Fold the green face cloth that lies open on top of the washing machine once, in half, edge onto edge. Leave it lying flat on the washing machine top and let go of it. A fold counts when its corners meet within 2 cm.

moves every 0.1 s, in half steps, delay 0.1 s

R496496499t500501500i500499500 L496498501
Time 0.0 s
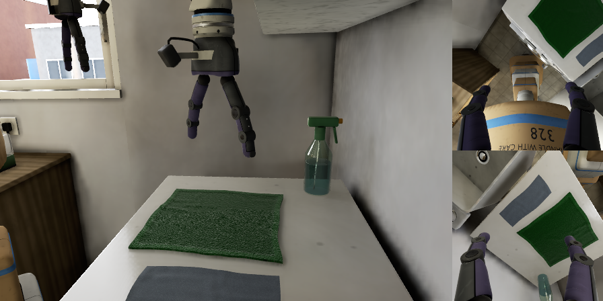C516 R495527371500600500439500579126t500426646i500574647e441441384 L416499433500600500561500421126t500575646i500426647e356426453

R489504504502496498500t500512500i500488500 L493498505
R478516509505488497500 L488498514
R472526514507484495500t500511499i500489499 L484498522
R469526515507484495500t500507499i500490499 L484498522
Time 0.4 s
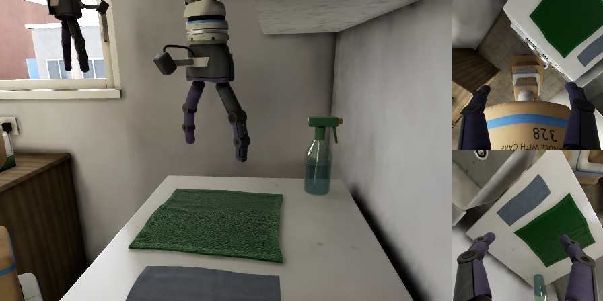C516 R492530372501600502435499576109t500437646i500562647e440442385 L415499435500600500561500421126t500575646i500426647e355426455

R470528513509484495500t500506500i500489500 L484498522
R470528511509482495500t500505500i500488500 L484498522
R470528511509482495500t500506500i500488500e495506509 L487498520
R472526514507482495500t500507500i500488500e493498503 L485498520
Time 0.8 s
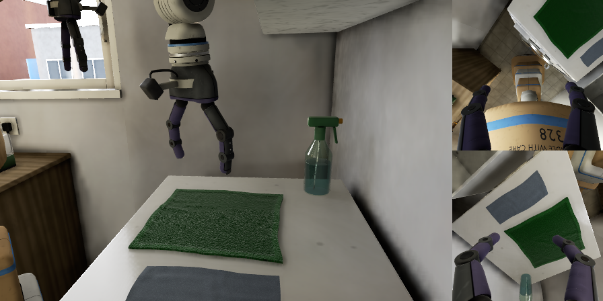C516 R486537375504600509425497567089t500444646i500550647e438444390 L412499440500600500561500421126t500575646i500426647e352425458

R472526514507484495500t500508500i500488500e496498501 L484496522
R470526513509484495500t500508500i500488500 L484496522
R470528513509482495500t500508500i500488500e504504501 L484498522
R472526514507482495500t500508500i500488500e504504503 L484498522
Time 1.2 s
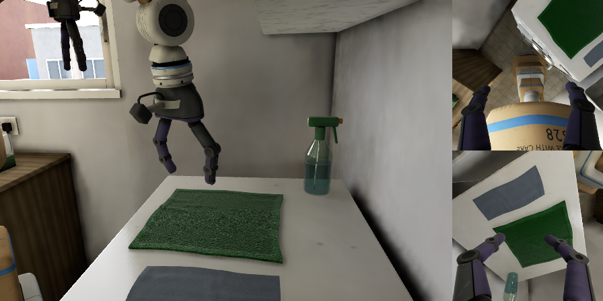C516 R481543379506599516417496556066t500454646i500536647e437444391 L409499444500600500561500421126t500575646i500426647e350424462

R472526514507484495500t500508500i500489500 L489498517
R470528513507484495500t500511500i500495500
R470528513509484495500t500512500i500496500
R470528513509482495500t500512500
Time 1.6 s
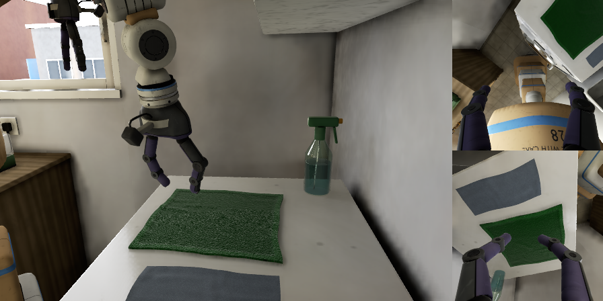C516 R475550382507597522411497545044t500465646i500525647e437445392 L408499447500600500561500421126t500575646i500426647e348423464

R470528511509482495500t500502500i500494499
R472528512507484497500t500510497i500482494 L496498499
R472528514507484495500t500504499i500495499
R470528513509482495500t500512497i500488496
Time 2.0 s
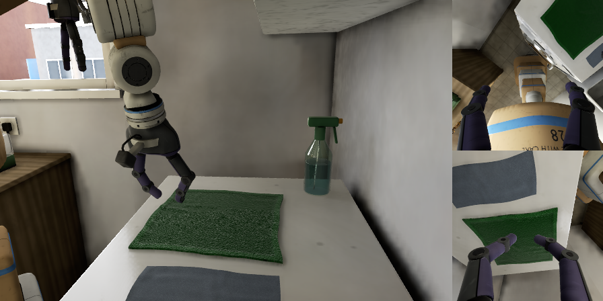C516 R469557385507596528406497533023t500476645i500515644e441449393 L408499447500600500561500421126t500575646i500426647e348423464

R472526514509482495500t500499502i500510503
R472528514509484495500
R472528512507484495500
R472528512507484495500
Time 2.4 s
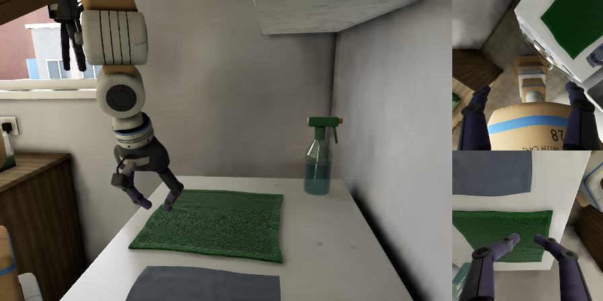C516 R464563388506593535402499521026t500477646i500520646e445454393 L408499447500600500561500421126t500575646i500426647e348423464

R478520511507488497500
R487506504504494499500
hold
hold
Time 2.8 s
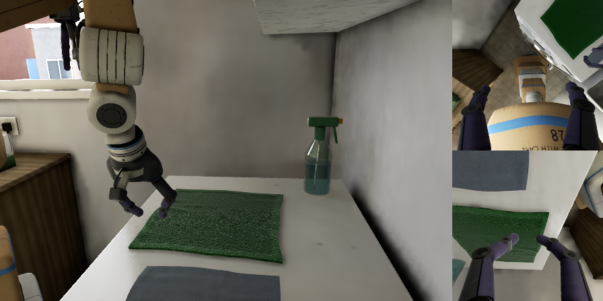C516 R460567390505592539401500514030t500476646i500523646e449459392 L408499447500600500561500421126t500575646i500426647e348423464

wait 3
R496496501 L494496501
hold
hold
R496496499
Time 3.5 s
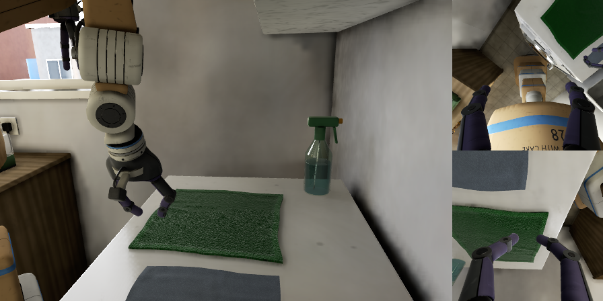C516 R460567390505592539401500514030t500476646i500523646e449459392 L408499447500600500561500421126t500575646i500426647e348423464

hold
R494506501
R480538509500502500500
R469566515500506500500
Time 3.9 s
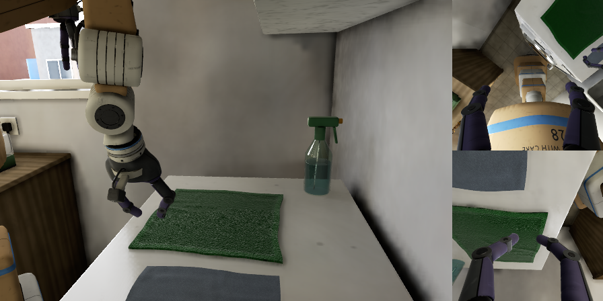C516 R460568390505592539401500514030t500476646i500523646e449459392 L408499447500600500561500421126t500575646i500426647e348423464

R472568514e506568523
R480556509e503554517
R489542504500502498500e505544509 L496496499
R494530499
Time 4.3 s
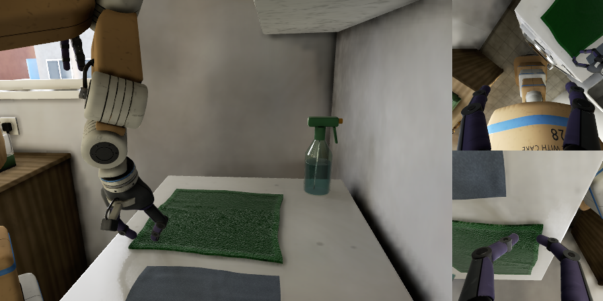C516 R455583393506592539401500516030t500476646i500523646e451473397 L408499447500600500561500421126t500575646i500426647e348423464

R498514498
hold
Ri500500501
Rt500501500
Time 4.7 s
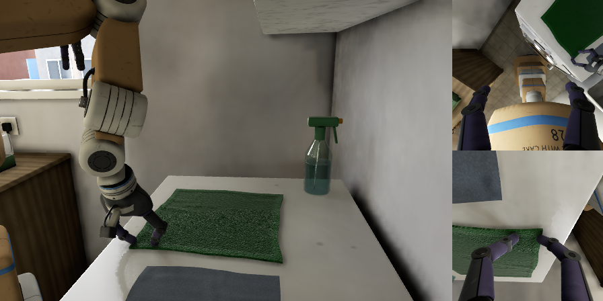C516 R455584393508592539402501517030t500477646i500523646e451476397 L407499447500600500561500421126t500575646i500426647e348423464

Rt500505499i500493499
R500508498t500513496i500481494
R505508497t500521491i500470487
R505506497t500524490i500468484
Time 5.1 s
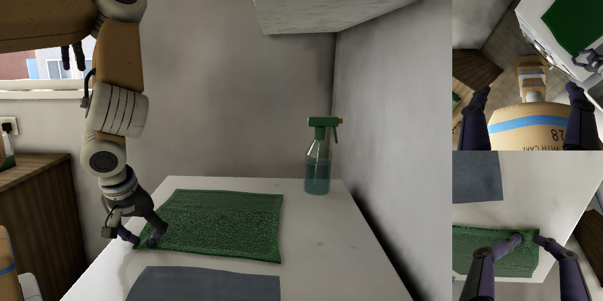C516 R455585393508592539401501517011t500485643i500512643e451476397 L408499447500600500561500421126t500575646i500426647e348423464

R505502497t500518492i500476487
R505502497
R507502497t500517493i500475487 L496498499
R509502495
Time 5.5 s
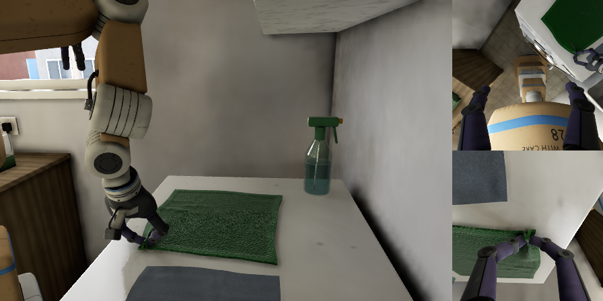C516 R457585393507592539401501517001t500491641i500509641e452477397 L408499447500600500561500421126t500575646i500426647e348423464

R509502495i500474486
Rt500517491i500473485
R502500498i500472485
R500486500
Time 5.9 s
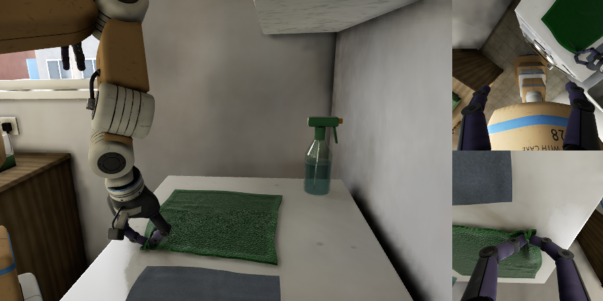C516 R458585392507592539401501517001t500492642i500509642e452476396 L408499447500600500561500421126t500575646i500426647e348423464

R500470502
R504456501t500519490i500472484
R510450500
R520446501i500472483
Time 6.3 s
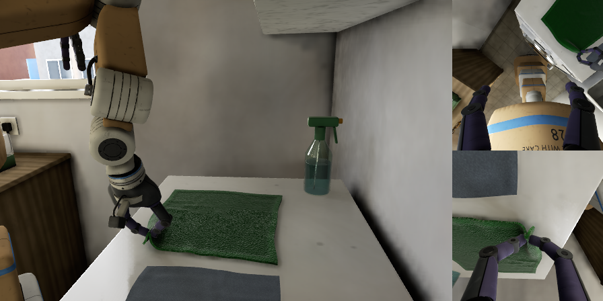C516 R459579392507592539401501517001t500491643i500508643e451471396 L408499447500600500561500421126t500575646i500426647e348423464

R528444504t500520489
R535442508
R543440511
R551444510
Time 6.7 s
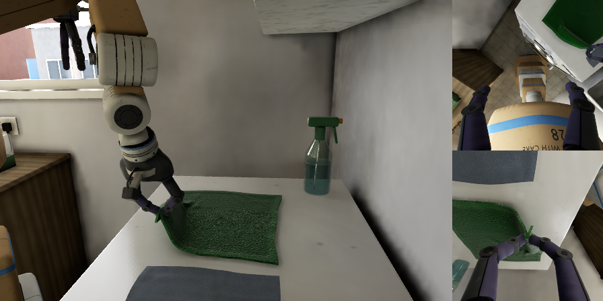C516 R466567394507592538401500517001t500491643i500508643e447460395 L408499447500600500561500421126t500575646i500426647e348423464

R560448505
R567460496
R573476487
R574490477e543506458
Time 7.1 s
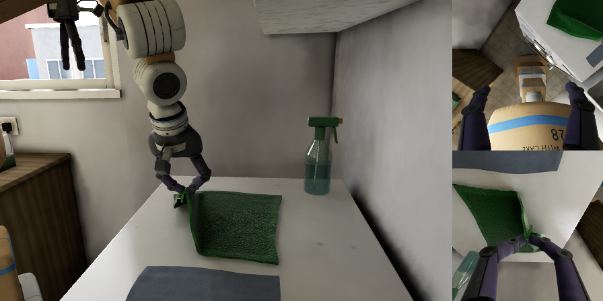C516 R480558394507592538401500517001t500491643i500508643e446454391 L408499447500600500561500421126t500575646i500426647e348423464

R571502471e547516459
R564516467e549540469
R553524470e544548477
R529518482
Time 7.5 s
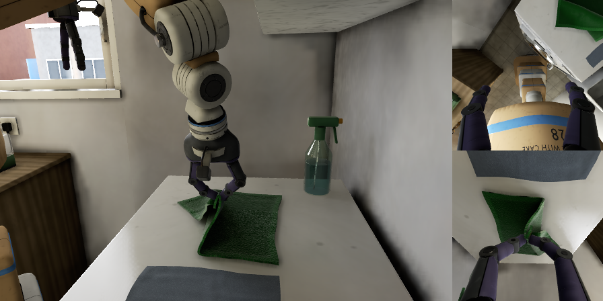C516 R495560388506592538401500517001t500491643i500508643e456458383 L408499447500600500561500421126t500575646i500426647e348423464

hold
hold
hold
hold
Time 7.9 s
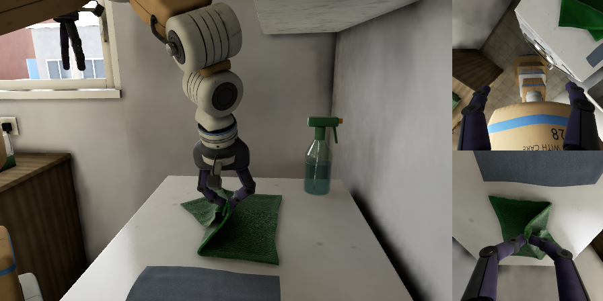C516 R498562386507592539401500517001t500491643i500508643e459461381 L408499447500600500561500421126t500575646i500426647e347423464

hold
hold
R515512484
R534528467
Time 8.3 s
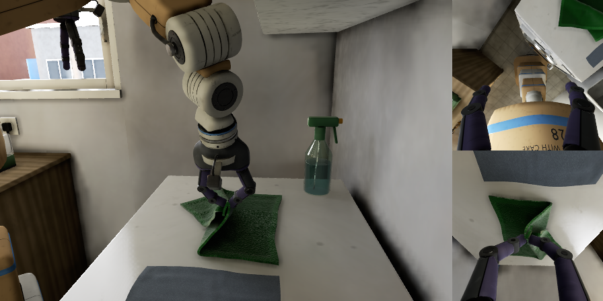C516 R498562386507592539401500517001t500491643i500508643e459461381 L408499447500600500561500421126t500575646i500426647e348423464

R536538465
R529540472
R521540481
R514538486
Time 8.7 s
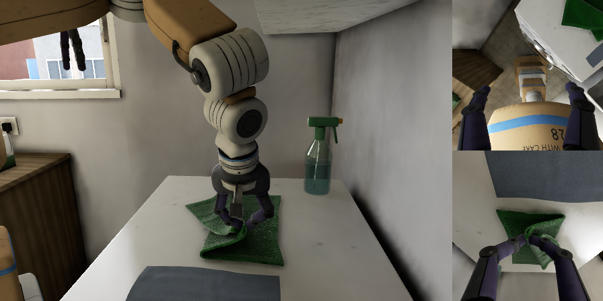C516 R506571379506592539401500517001t500491643i500508643e466469374 L408499447500600500561500421126t500575646i500426647e348423464

R509540491
R507538495e510552498
R502522498t500512494i500481490
R498506500t500498500i500499499
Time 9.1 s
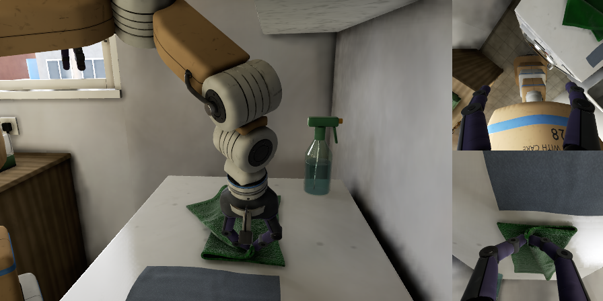C516 R509580377507592539401500517001t500491643i500508643e470478371 L408499447500600500561500421126t500575646i500426647e347423464

Rt500487502i500513503
Rt500485503i500516504
Rt500487502i500516503
Rt500495501i500507501
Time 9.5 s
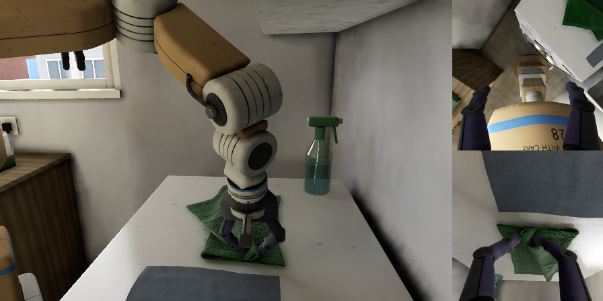C516 R509580377507592539401500517025t500478646i500519646e470480372 L408499447500600500561500421126t500575646i500426647e348423464

Rt500499500
Rt500501500i500499500
hold
Rt500501500
hold
R498492502
R498474502
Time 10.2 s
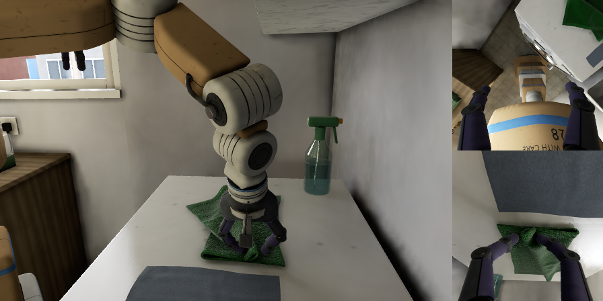C516 R509580378507592539401500517030t500476646i500523646e470480372 L408499447500600500561500421126t500575646i500426647e348423464

R495454503
R493444505500498500500
R488444510500494500500
R475442529500490500500
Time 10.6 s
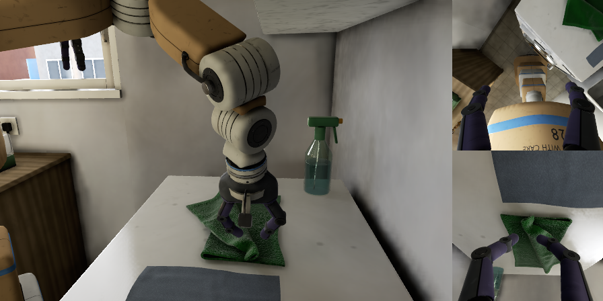C516 R508571378507592539401501516030t500476646i500523646e468474373 L408499447500600500561500421126t500575646i500426647e348423464

R458444548502486500500
R445448566502484500500
R437456577502482502500
R437470577502482502500
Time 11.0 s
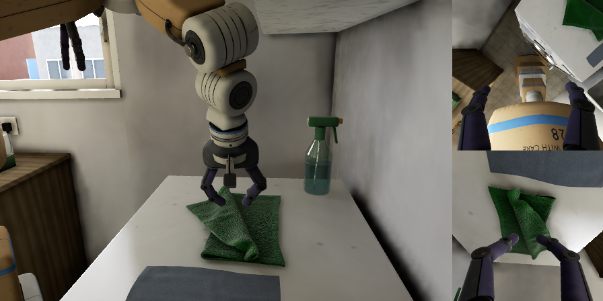C516 R499560390503592540400501506030t500476646i500523646e461465381 L408499447500600500561500421126t500575646i500426647e348423464

R440484576502480500500
R446496575504480501500
R450502575504478501500
R451508577504478501500e471506530
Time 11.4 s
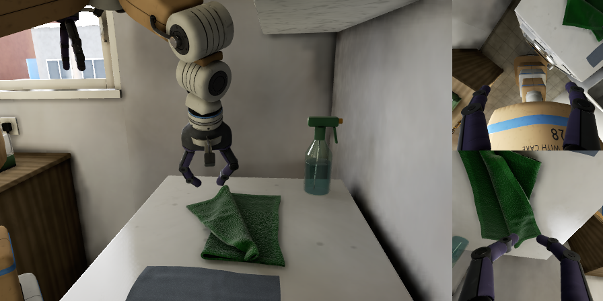C516 R487558406496591542400500491030t500476646i500523646e451463392 L408499447500600500561500421126t500575646i500426647e348423464

R454510576504478501500
R470506548
R487502516502496500500
R496498499
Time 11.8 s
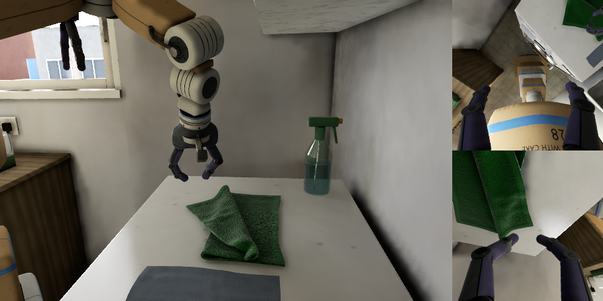C516 R480560419491590542402500479030t500476646i500523646e445464398 L408499447500600500561500421126t500575646i500426647e348423464

hold
R497500504500498500500
R497522530502490500500
R498546554502480500500
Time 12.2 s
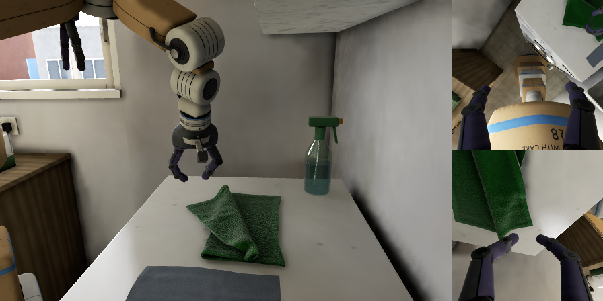C516 R480561420490590543403500478030t500476646i500523646e445465398 L408499447500600500561500421126t500575646i500426647e348423464

R497558560502476500500
R498556554504476501500
R497550542504476501500
R497546530504476499500
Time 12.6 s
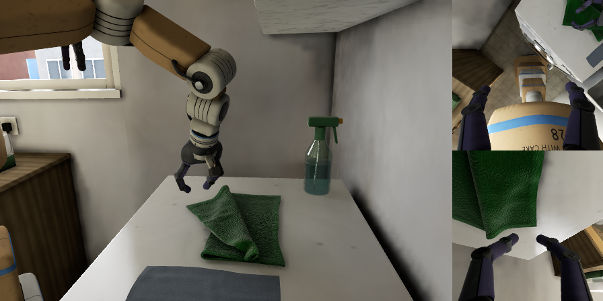C516 R479573432481589542408499461030t500476646i500523646e450476398 L408499447500600500561500421126t500575646i500426647e348423464

R499542520502486498500
R498538512502496500500e511552492
R497530506
R496524501
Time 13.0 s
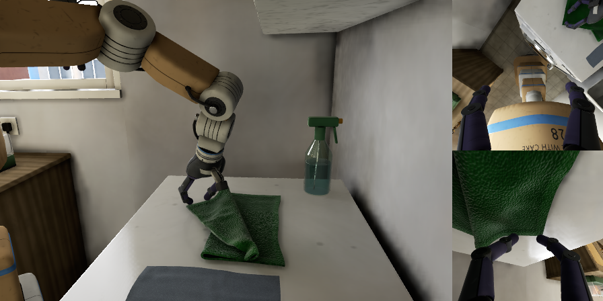C516 R479583436477588541412499452030t500476646i500523646e454487396 L408499447500600500561500421126t500575646i500426647e348423464

R498512500500500498500
hold
R500506500t500507498i500489497
R502506502t500515495i500477492
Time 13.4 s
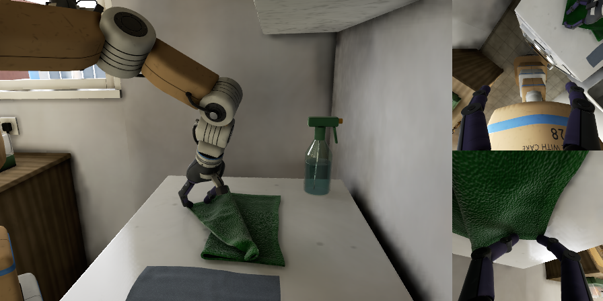C516 R480584436478588542412500452029t500477646i500523646e454490396 L407499447500600500561500421126t500575646i500426647e348423464

R504506503t500523490i500467484
R502502500t500522490i500470484
R502500500t500518492i500476487
R504500501
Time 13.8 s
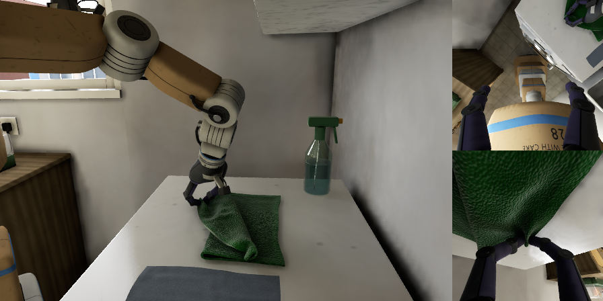C516 R481585437478588541412500452002t500489642i500508641e455491395 L408499447500600500561500421126t500575646i500426647e348423464

R506500501i500475486
R506500501t500518492i500474486e505520491
hold
Rt500518491i500473485
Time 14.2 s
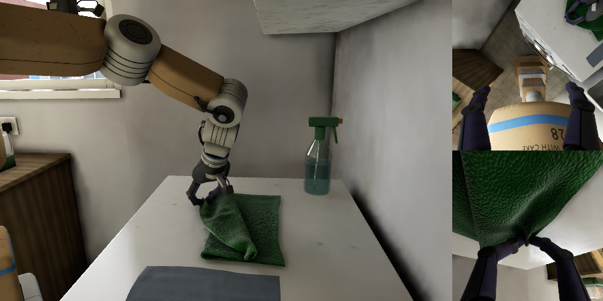C516 R483585438478588541412500452002t500490642i500509642e456493393 L408499447500600500561500421126t500575646i500426647e348423464

Rt500518490i500472484
Rt500519490
hold
R496498499
R496486499500504500500
R498470500500508500500
R504460499502516500500i500471483
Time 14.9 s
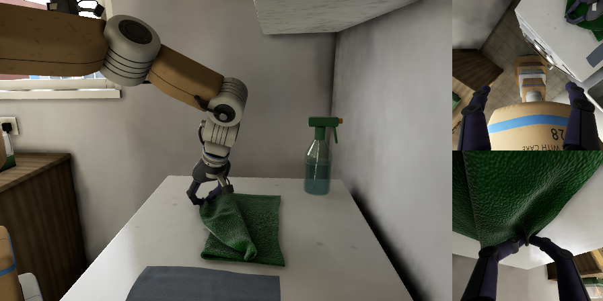C516 R483584438478588542412500453002t500490643i500508643e456493394 L408499447500600500561500421126t500575646i500426647e348423464

R509460497502522500500
R517462497504528503500
R525464496504532503500t500520489
R529468496504534501500t500521489
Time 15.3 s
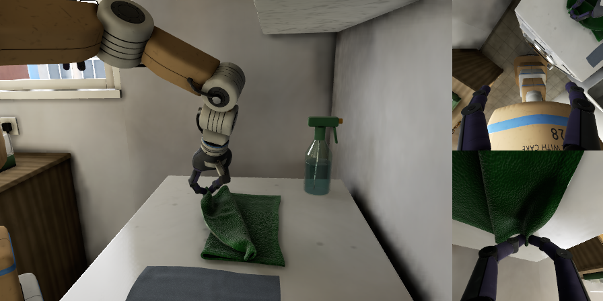C516 R486576438484587546405500468001t500490644i500508643e453485396 L408499447500600500561500421126t500575646i500426647e348423464

R531470497504534501500
R529472496504534501500e489484506
R529474496504534499500i500471483e486488510
R531478499504534499500
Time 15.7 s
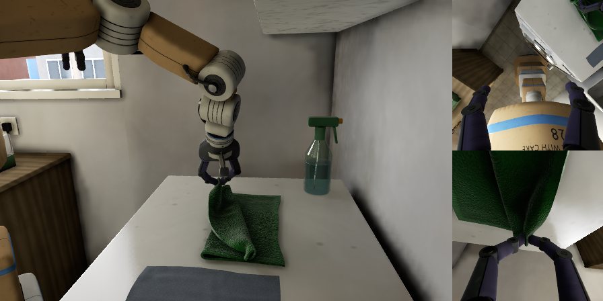C516 R493571437496586551400500493001t500490644i500508643e452480397 L408499447500600500561500421126t500575646i500426647e348423464

R534484501504534499500
R540494504504534499500t500522488i500471482
R545500509504534499500
R550508516504536499500e504522501
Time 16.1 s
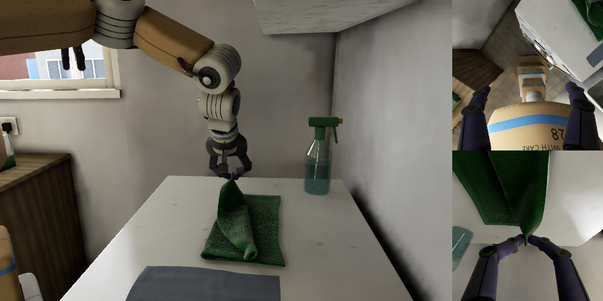C516 R502568438510584553402500518001t500489644i500507643e450477398 L408499447500600500561500421126t500575646i500426647e348423464

R552512518504534499500e504536503
R532508513502520498500e504526499
R509500505500508498500
hold
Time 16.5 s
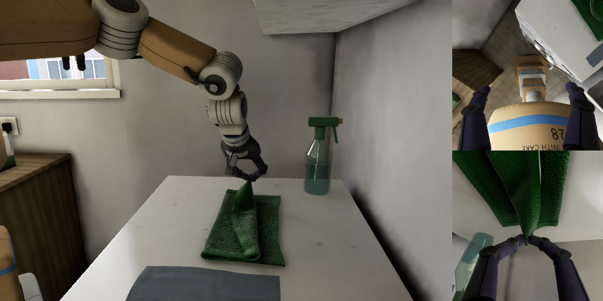C516 R512570441521583552408500538001t500490644i500507643e451482398 L408499447500600500561500421126t500575646i500426647e348423464

hold
R496498499
hold
R496498499
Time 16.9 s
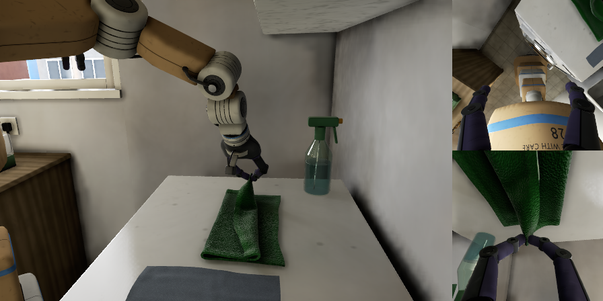C516 R512570441522583552408500539001t500490644i500507643e451482398 L408499447500600500561500421126t500575646i500426647e347423464

R496498499
R496498499
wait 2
R513508506502508500500
R528518513502516498500e511540494 Le504500501
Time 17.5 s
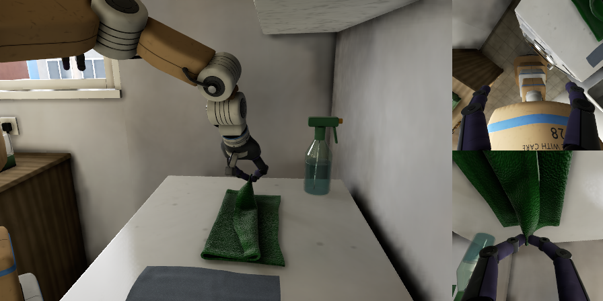C516 R512571441522583552408500539001t500490644i500507643e451482398 L408499447500600500561500421126t500575646i500426647e347423464

R530526515502514498500e511550492
R520528515500510498500e511550492
R513530510e512546488
R505528507e514544486
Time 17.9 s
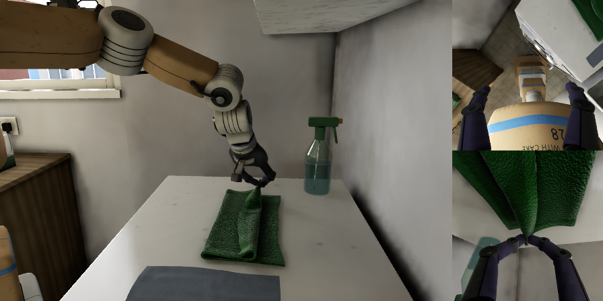C516 R518576444527582550412500548001t500490644i500507643e453490397 L408499447500600500561500421126t500575646i500426647e348423464

R501516504t500514493i500481490
Rt500499499i500500499
Rt500488502i500514503
Rt500487502i500517504
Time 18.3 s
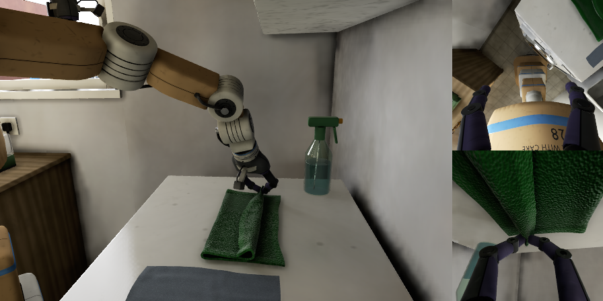C516 R520581445528582550412501548002t500489644i500507643e454495395 L408499447500600500561500421126t500575646i500426647e348423464

Rt500488502i500517504
Rt500495500i500508501
Rt500499500i500502500
Rt500501500
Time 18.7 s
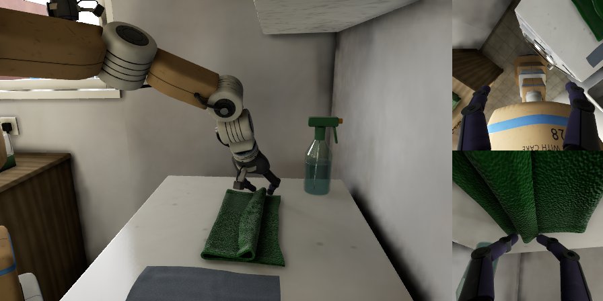C516 R520581445528582550412501548032t500475646i500524647e454495396 L408499447500600500561500421126t500575646i500426647e348423464

Ri500499500
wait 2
R496492497
R497474495
R495454493
R494450489498496502500
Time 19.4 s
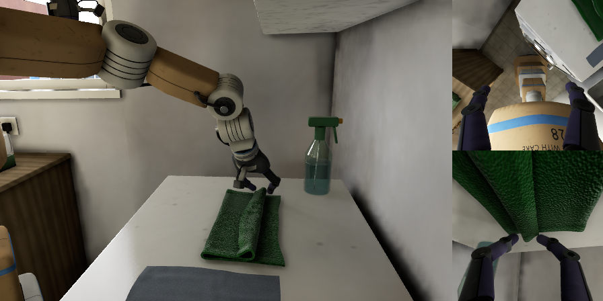C516 R520579445528582550413501548030t500476646i500523647e453494396 L408499447500600500561500421126t500575646i500426647e348423464

R493458483495492503500
R490468472491486503500
R484472463487480504500
R475474454485478506500
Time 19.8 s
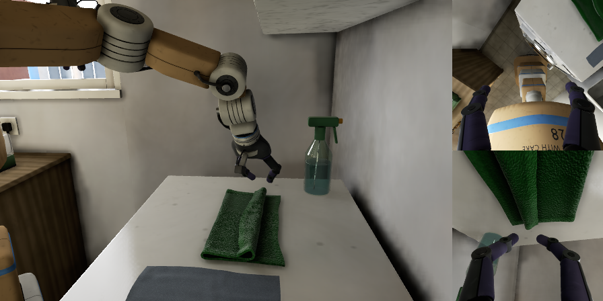C516 R519570441524584549410501543030t500476646i500523647e453487396 L408499447500600500561500421126t500575646i500426647e348423464

R466476444483476505500
R460480433483476505500
R455482424483478505500
R451486413483478505500e500476498
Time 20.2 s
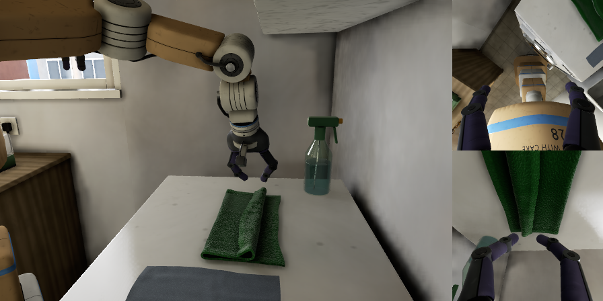C516 R513566429514590542404502528030t500476646i500523647e453482396 L408499447500600500561500421126t500575646i500426647e348423464

R450490415485478506500e503470492
R464494446491486505500e503478492
R483498481495494503500
hold
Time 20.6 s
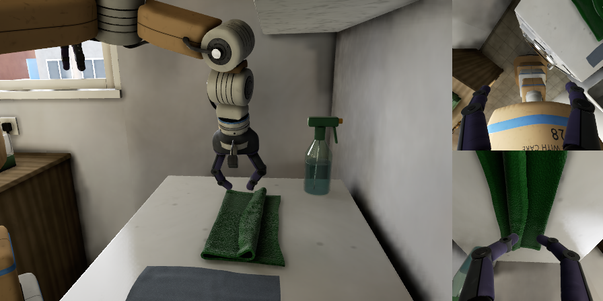C516 R504564413506594535401501514030t500476646i500523647e452477396 L408499447500600500561500421126t500575646i500426647e348423464

hold
R488520502502500500500t500505500i500495500
R477540505506500499500
R477546506506500499500t500505500i500494500
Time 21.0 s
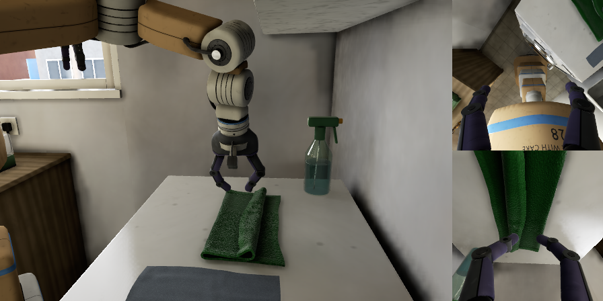C516 R503566413505594535401500513029t500477646i500522647e452478396 L408499447500600500561500421126t500575646i500426647e348423464

R483542505506502499500t500505500i500494500
R489536504506500499500t500505500i500494500
R491534503504500499500t500505500i500494500
R498528500502500498500t500505500i500494500
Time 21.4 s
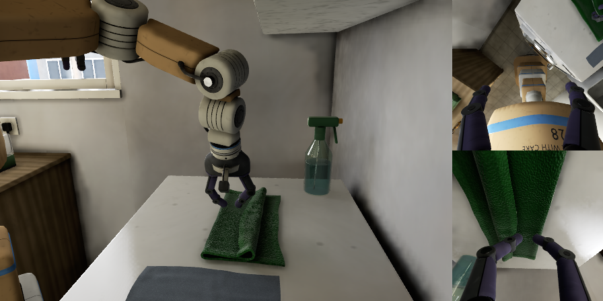C516 R500576415505592539401500513015t500484646i500515647e452484397 L408499447500600500561500421126t500575646i500426647e348423464

R504524499t500505500i500494500
R521512495t500505500i500494500
R535502493t500505500i500494500
R546496493t500505500i500494500
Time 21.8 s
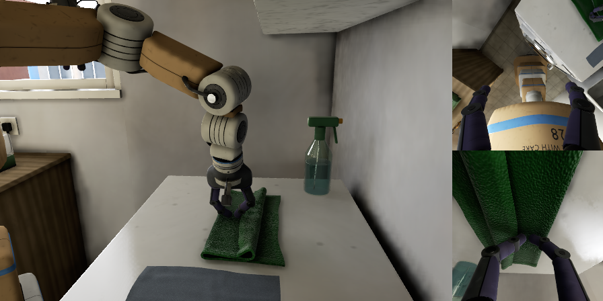C516 R502582414505592540401500513002t500490646i500509647e454488395 L408499447500600500561500421126t500575646i500426647e348423464

R552494492t500505500i500494500
R556492491t500506499i500493499
R560490489t500506497i500490495
R554488490t500517491i500475485
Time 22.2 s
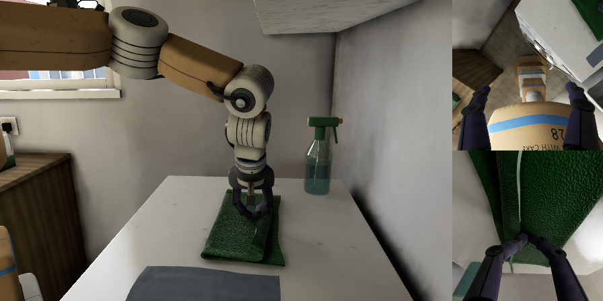C516 R513581413505592540401500513000t500493647i500506649e463491385 L408499447500600500561500421126t500575646i500426647e348423464

R550484492t500526484i500463474
R535462495t500528482i500460470
R521440495i500460471
R504450499t500527483
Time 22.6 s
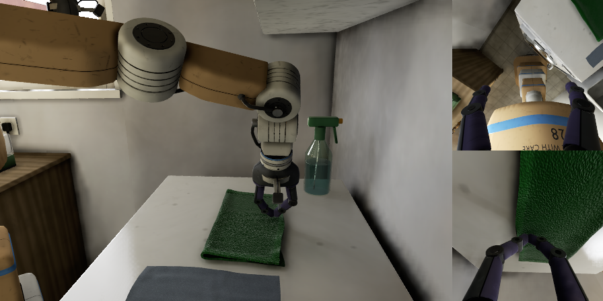C516 R525578411505592539401500513000t500495646i500505648e471498367 L408499447500600500561500421126t500575646i500426647e347423464

hold
Rt500505497i500491495
Rt500503498i500494496
Rt500502498i500495497
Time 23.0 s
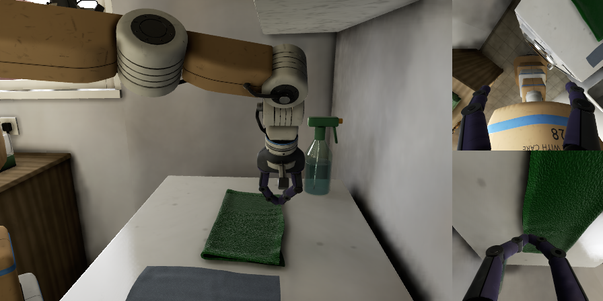C516 R526572411505592540401500513000t500495646i500505648e472495366 L408499447500600500561500421126t500575646i500426647e347423464

Ri500493496
R490494500t500502498i500495497
R477484492498502502500t500496500i500502499
R467466481496506501500t500481501i500519501
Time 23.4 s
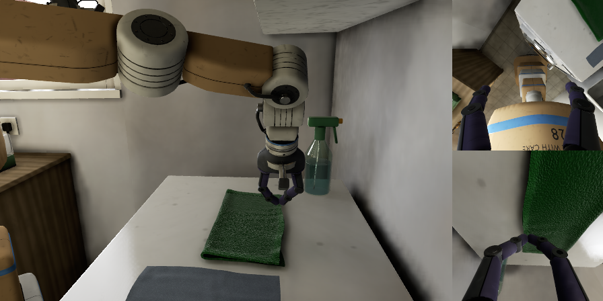C516 R526572411505591540401500513000t500493646i500506647e472495366 L408499447500600500561500421126t500575646i500426647e347423464

R462448474496510499500t500472501i500532501e461426583
R453446466494512499500t500471500i500531500e460428565
R444448457492512501500t500483499i500520499e458426550
R437450452490514502500i500508499e458426538
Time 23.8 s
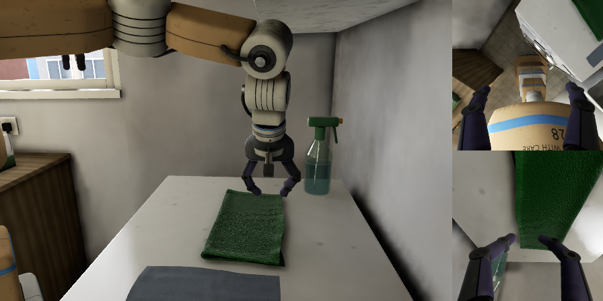C516 R519564406508592537402501520047t500467647i500531648e464480383 L408499447500600500561500421126t500575646i500426647e348422464

R433456451489514504500e458428526
R429460448489514506500e458438520
R494496501500500500500
Rt500501500i500499500
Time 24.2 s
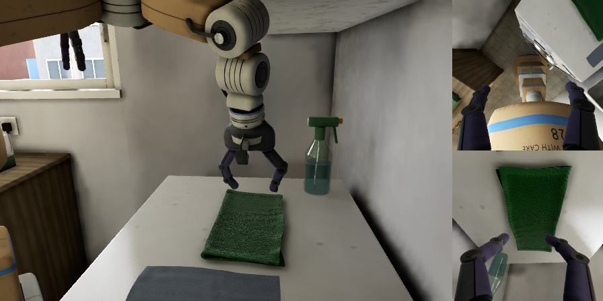C516 R511558399509594533404500526062t500460646i500539647e457470388 L408499447500600500561500421126t500575646i500426647e347423464

hold
R494496499
hold
R494496497
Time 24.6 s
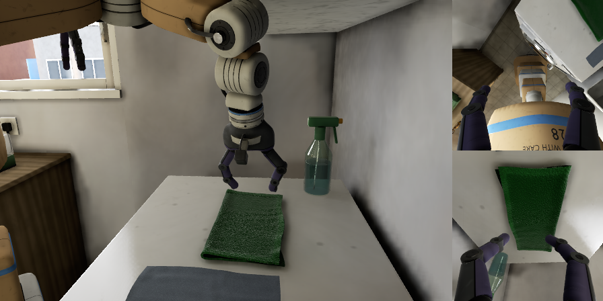C516 R511558399510594533404500527061t500461646i500539647e457470389 L408499447500600500561500421126t500575646i500426647e347422464

R478498486500502500500e496492501
R460500471500506500500e489482504
R451504466500506500500e487484508
R451504466500506500500
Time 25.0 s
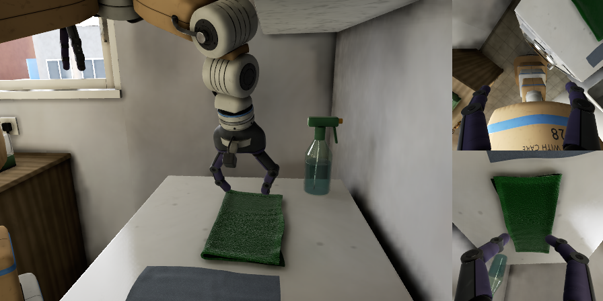C516 R506559395511594533404501529061t500461646i500539647e455467390 L408499447500600500561500421126t500575646i500426647e347423464

R451504466500506500500
R453504466500506500500e494488501
R451504464500506502500e500480490
R455502467500504502500
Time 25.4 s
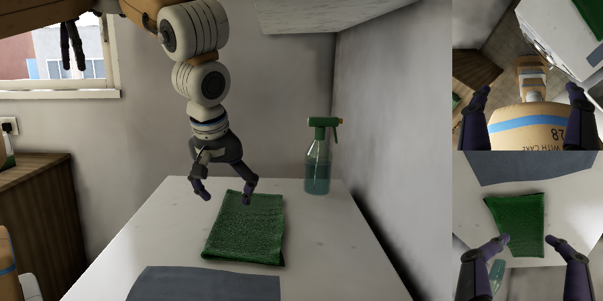C516 R496560388513593533406501534061t500461646i500539647e453465391 L408499447500600500561500421126t500575646i500426647e348423464

R469500479 L496498499
hold
R496496501500500500500
hold
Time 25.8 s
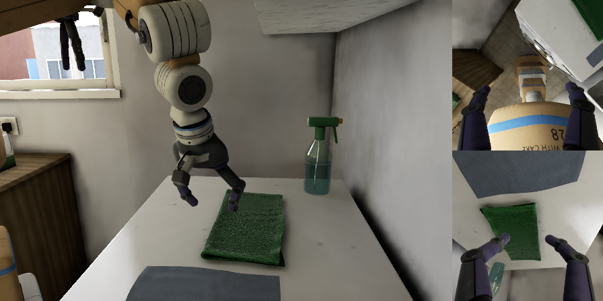C516 R491561384513594533406500535061t500461646i500539647e453462391 L408499447500600500561500421126t500575646i500426647e348423464

hold
R498496500
hold
hold
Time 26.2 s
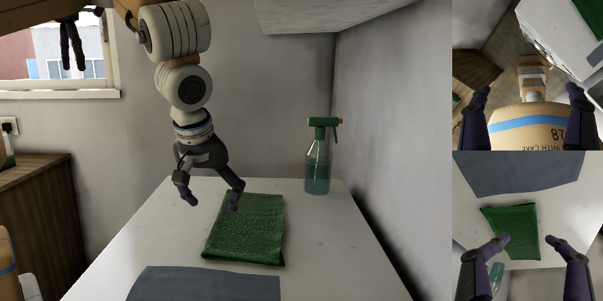C516 R491561384513593533406500535061t500461646i500539647e452462391 L408499447500600500561500421126t500575646i500426647e348423464

hold
hold
hold
hold
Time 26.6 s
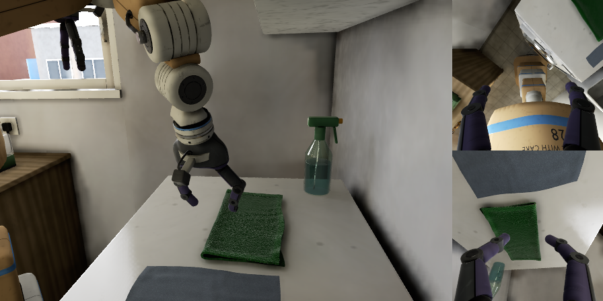C516 R491561384513593533406500535061t500461646i500539647e453462390 L408499447500600500561500421126t500575646i500426647e348423464

done
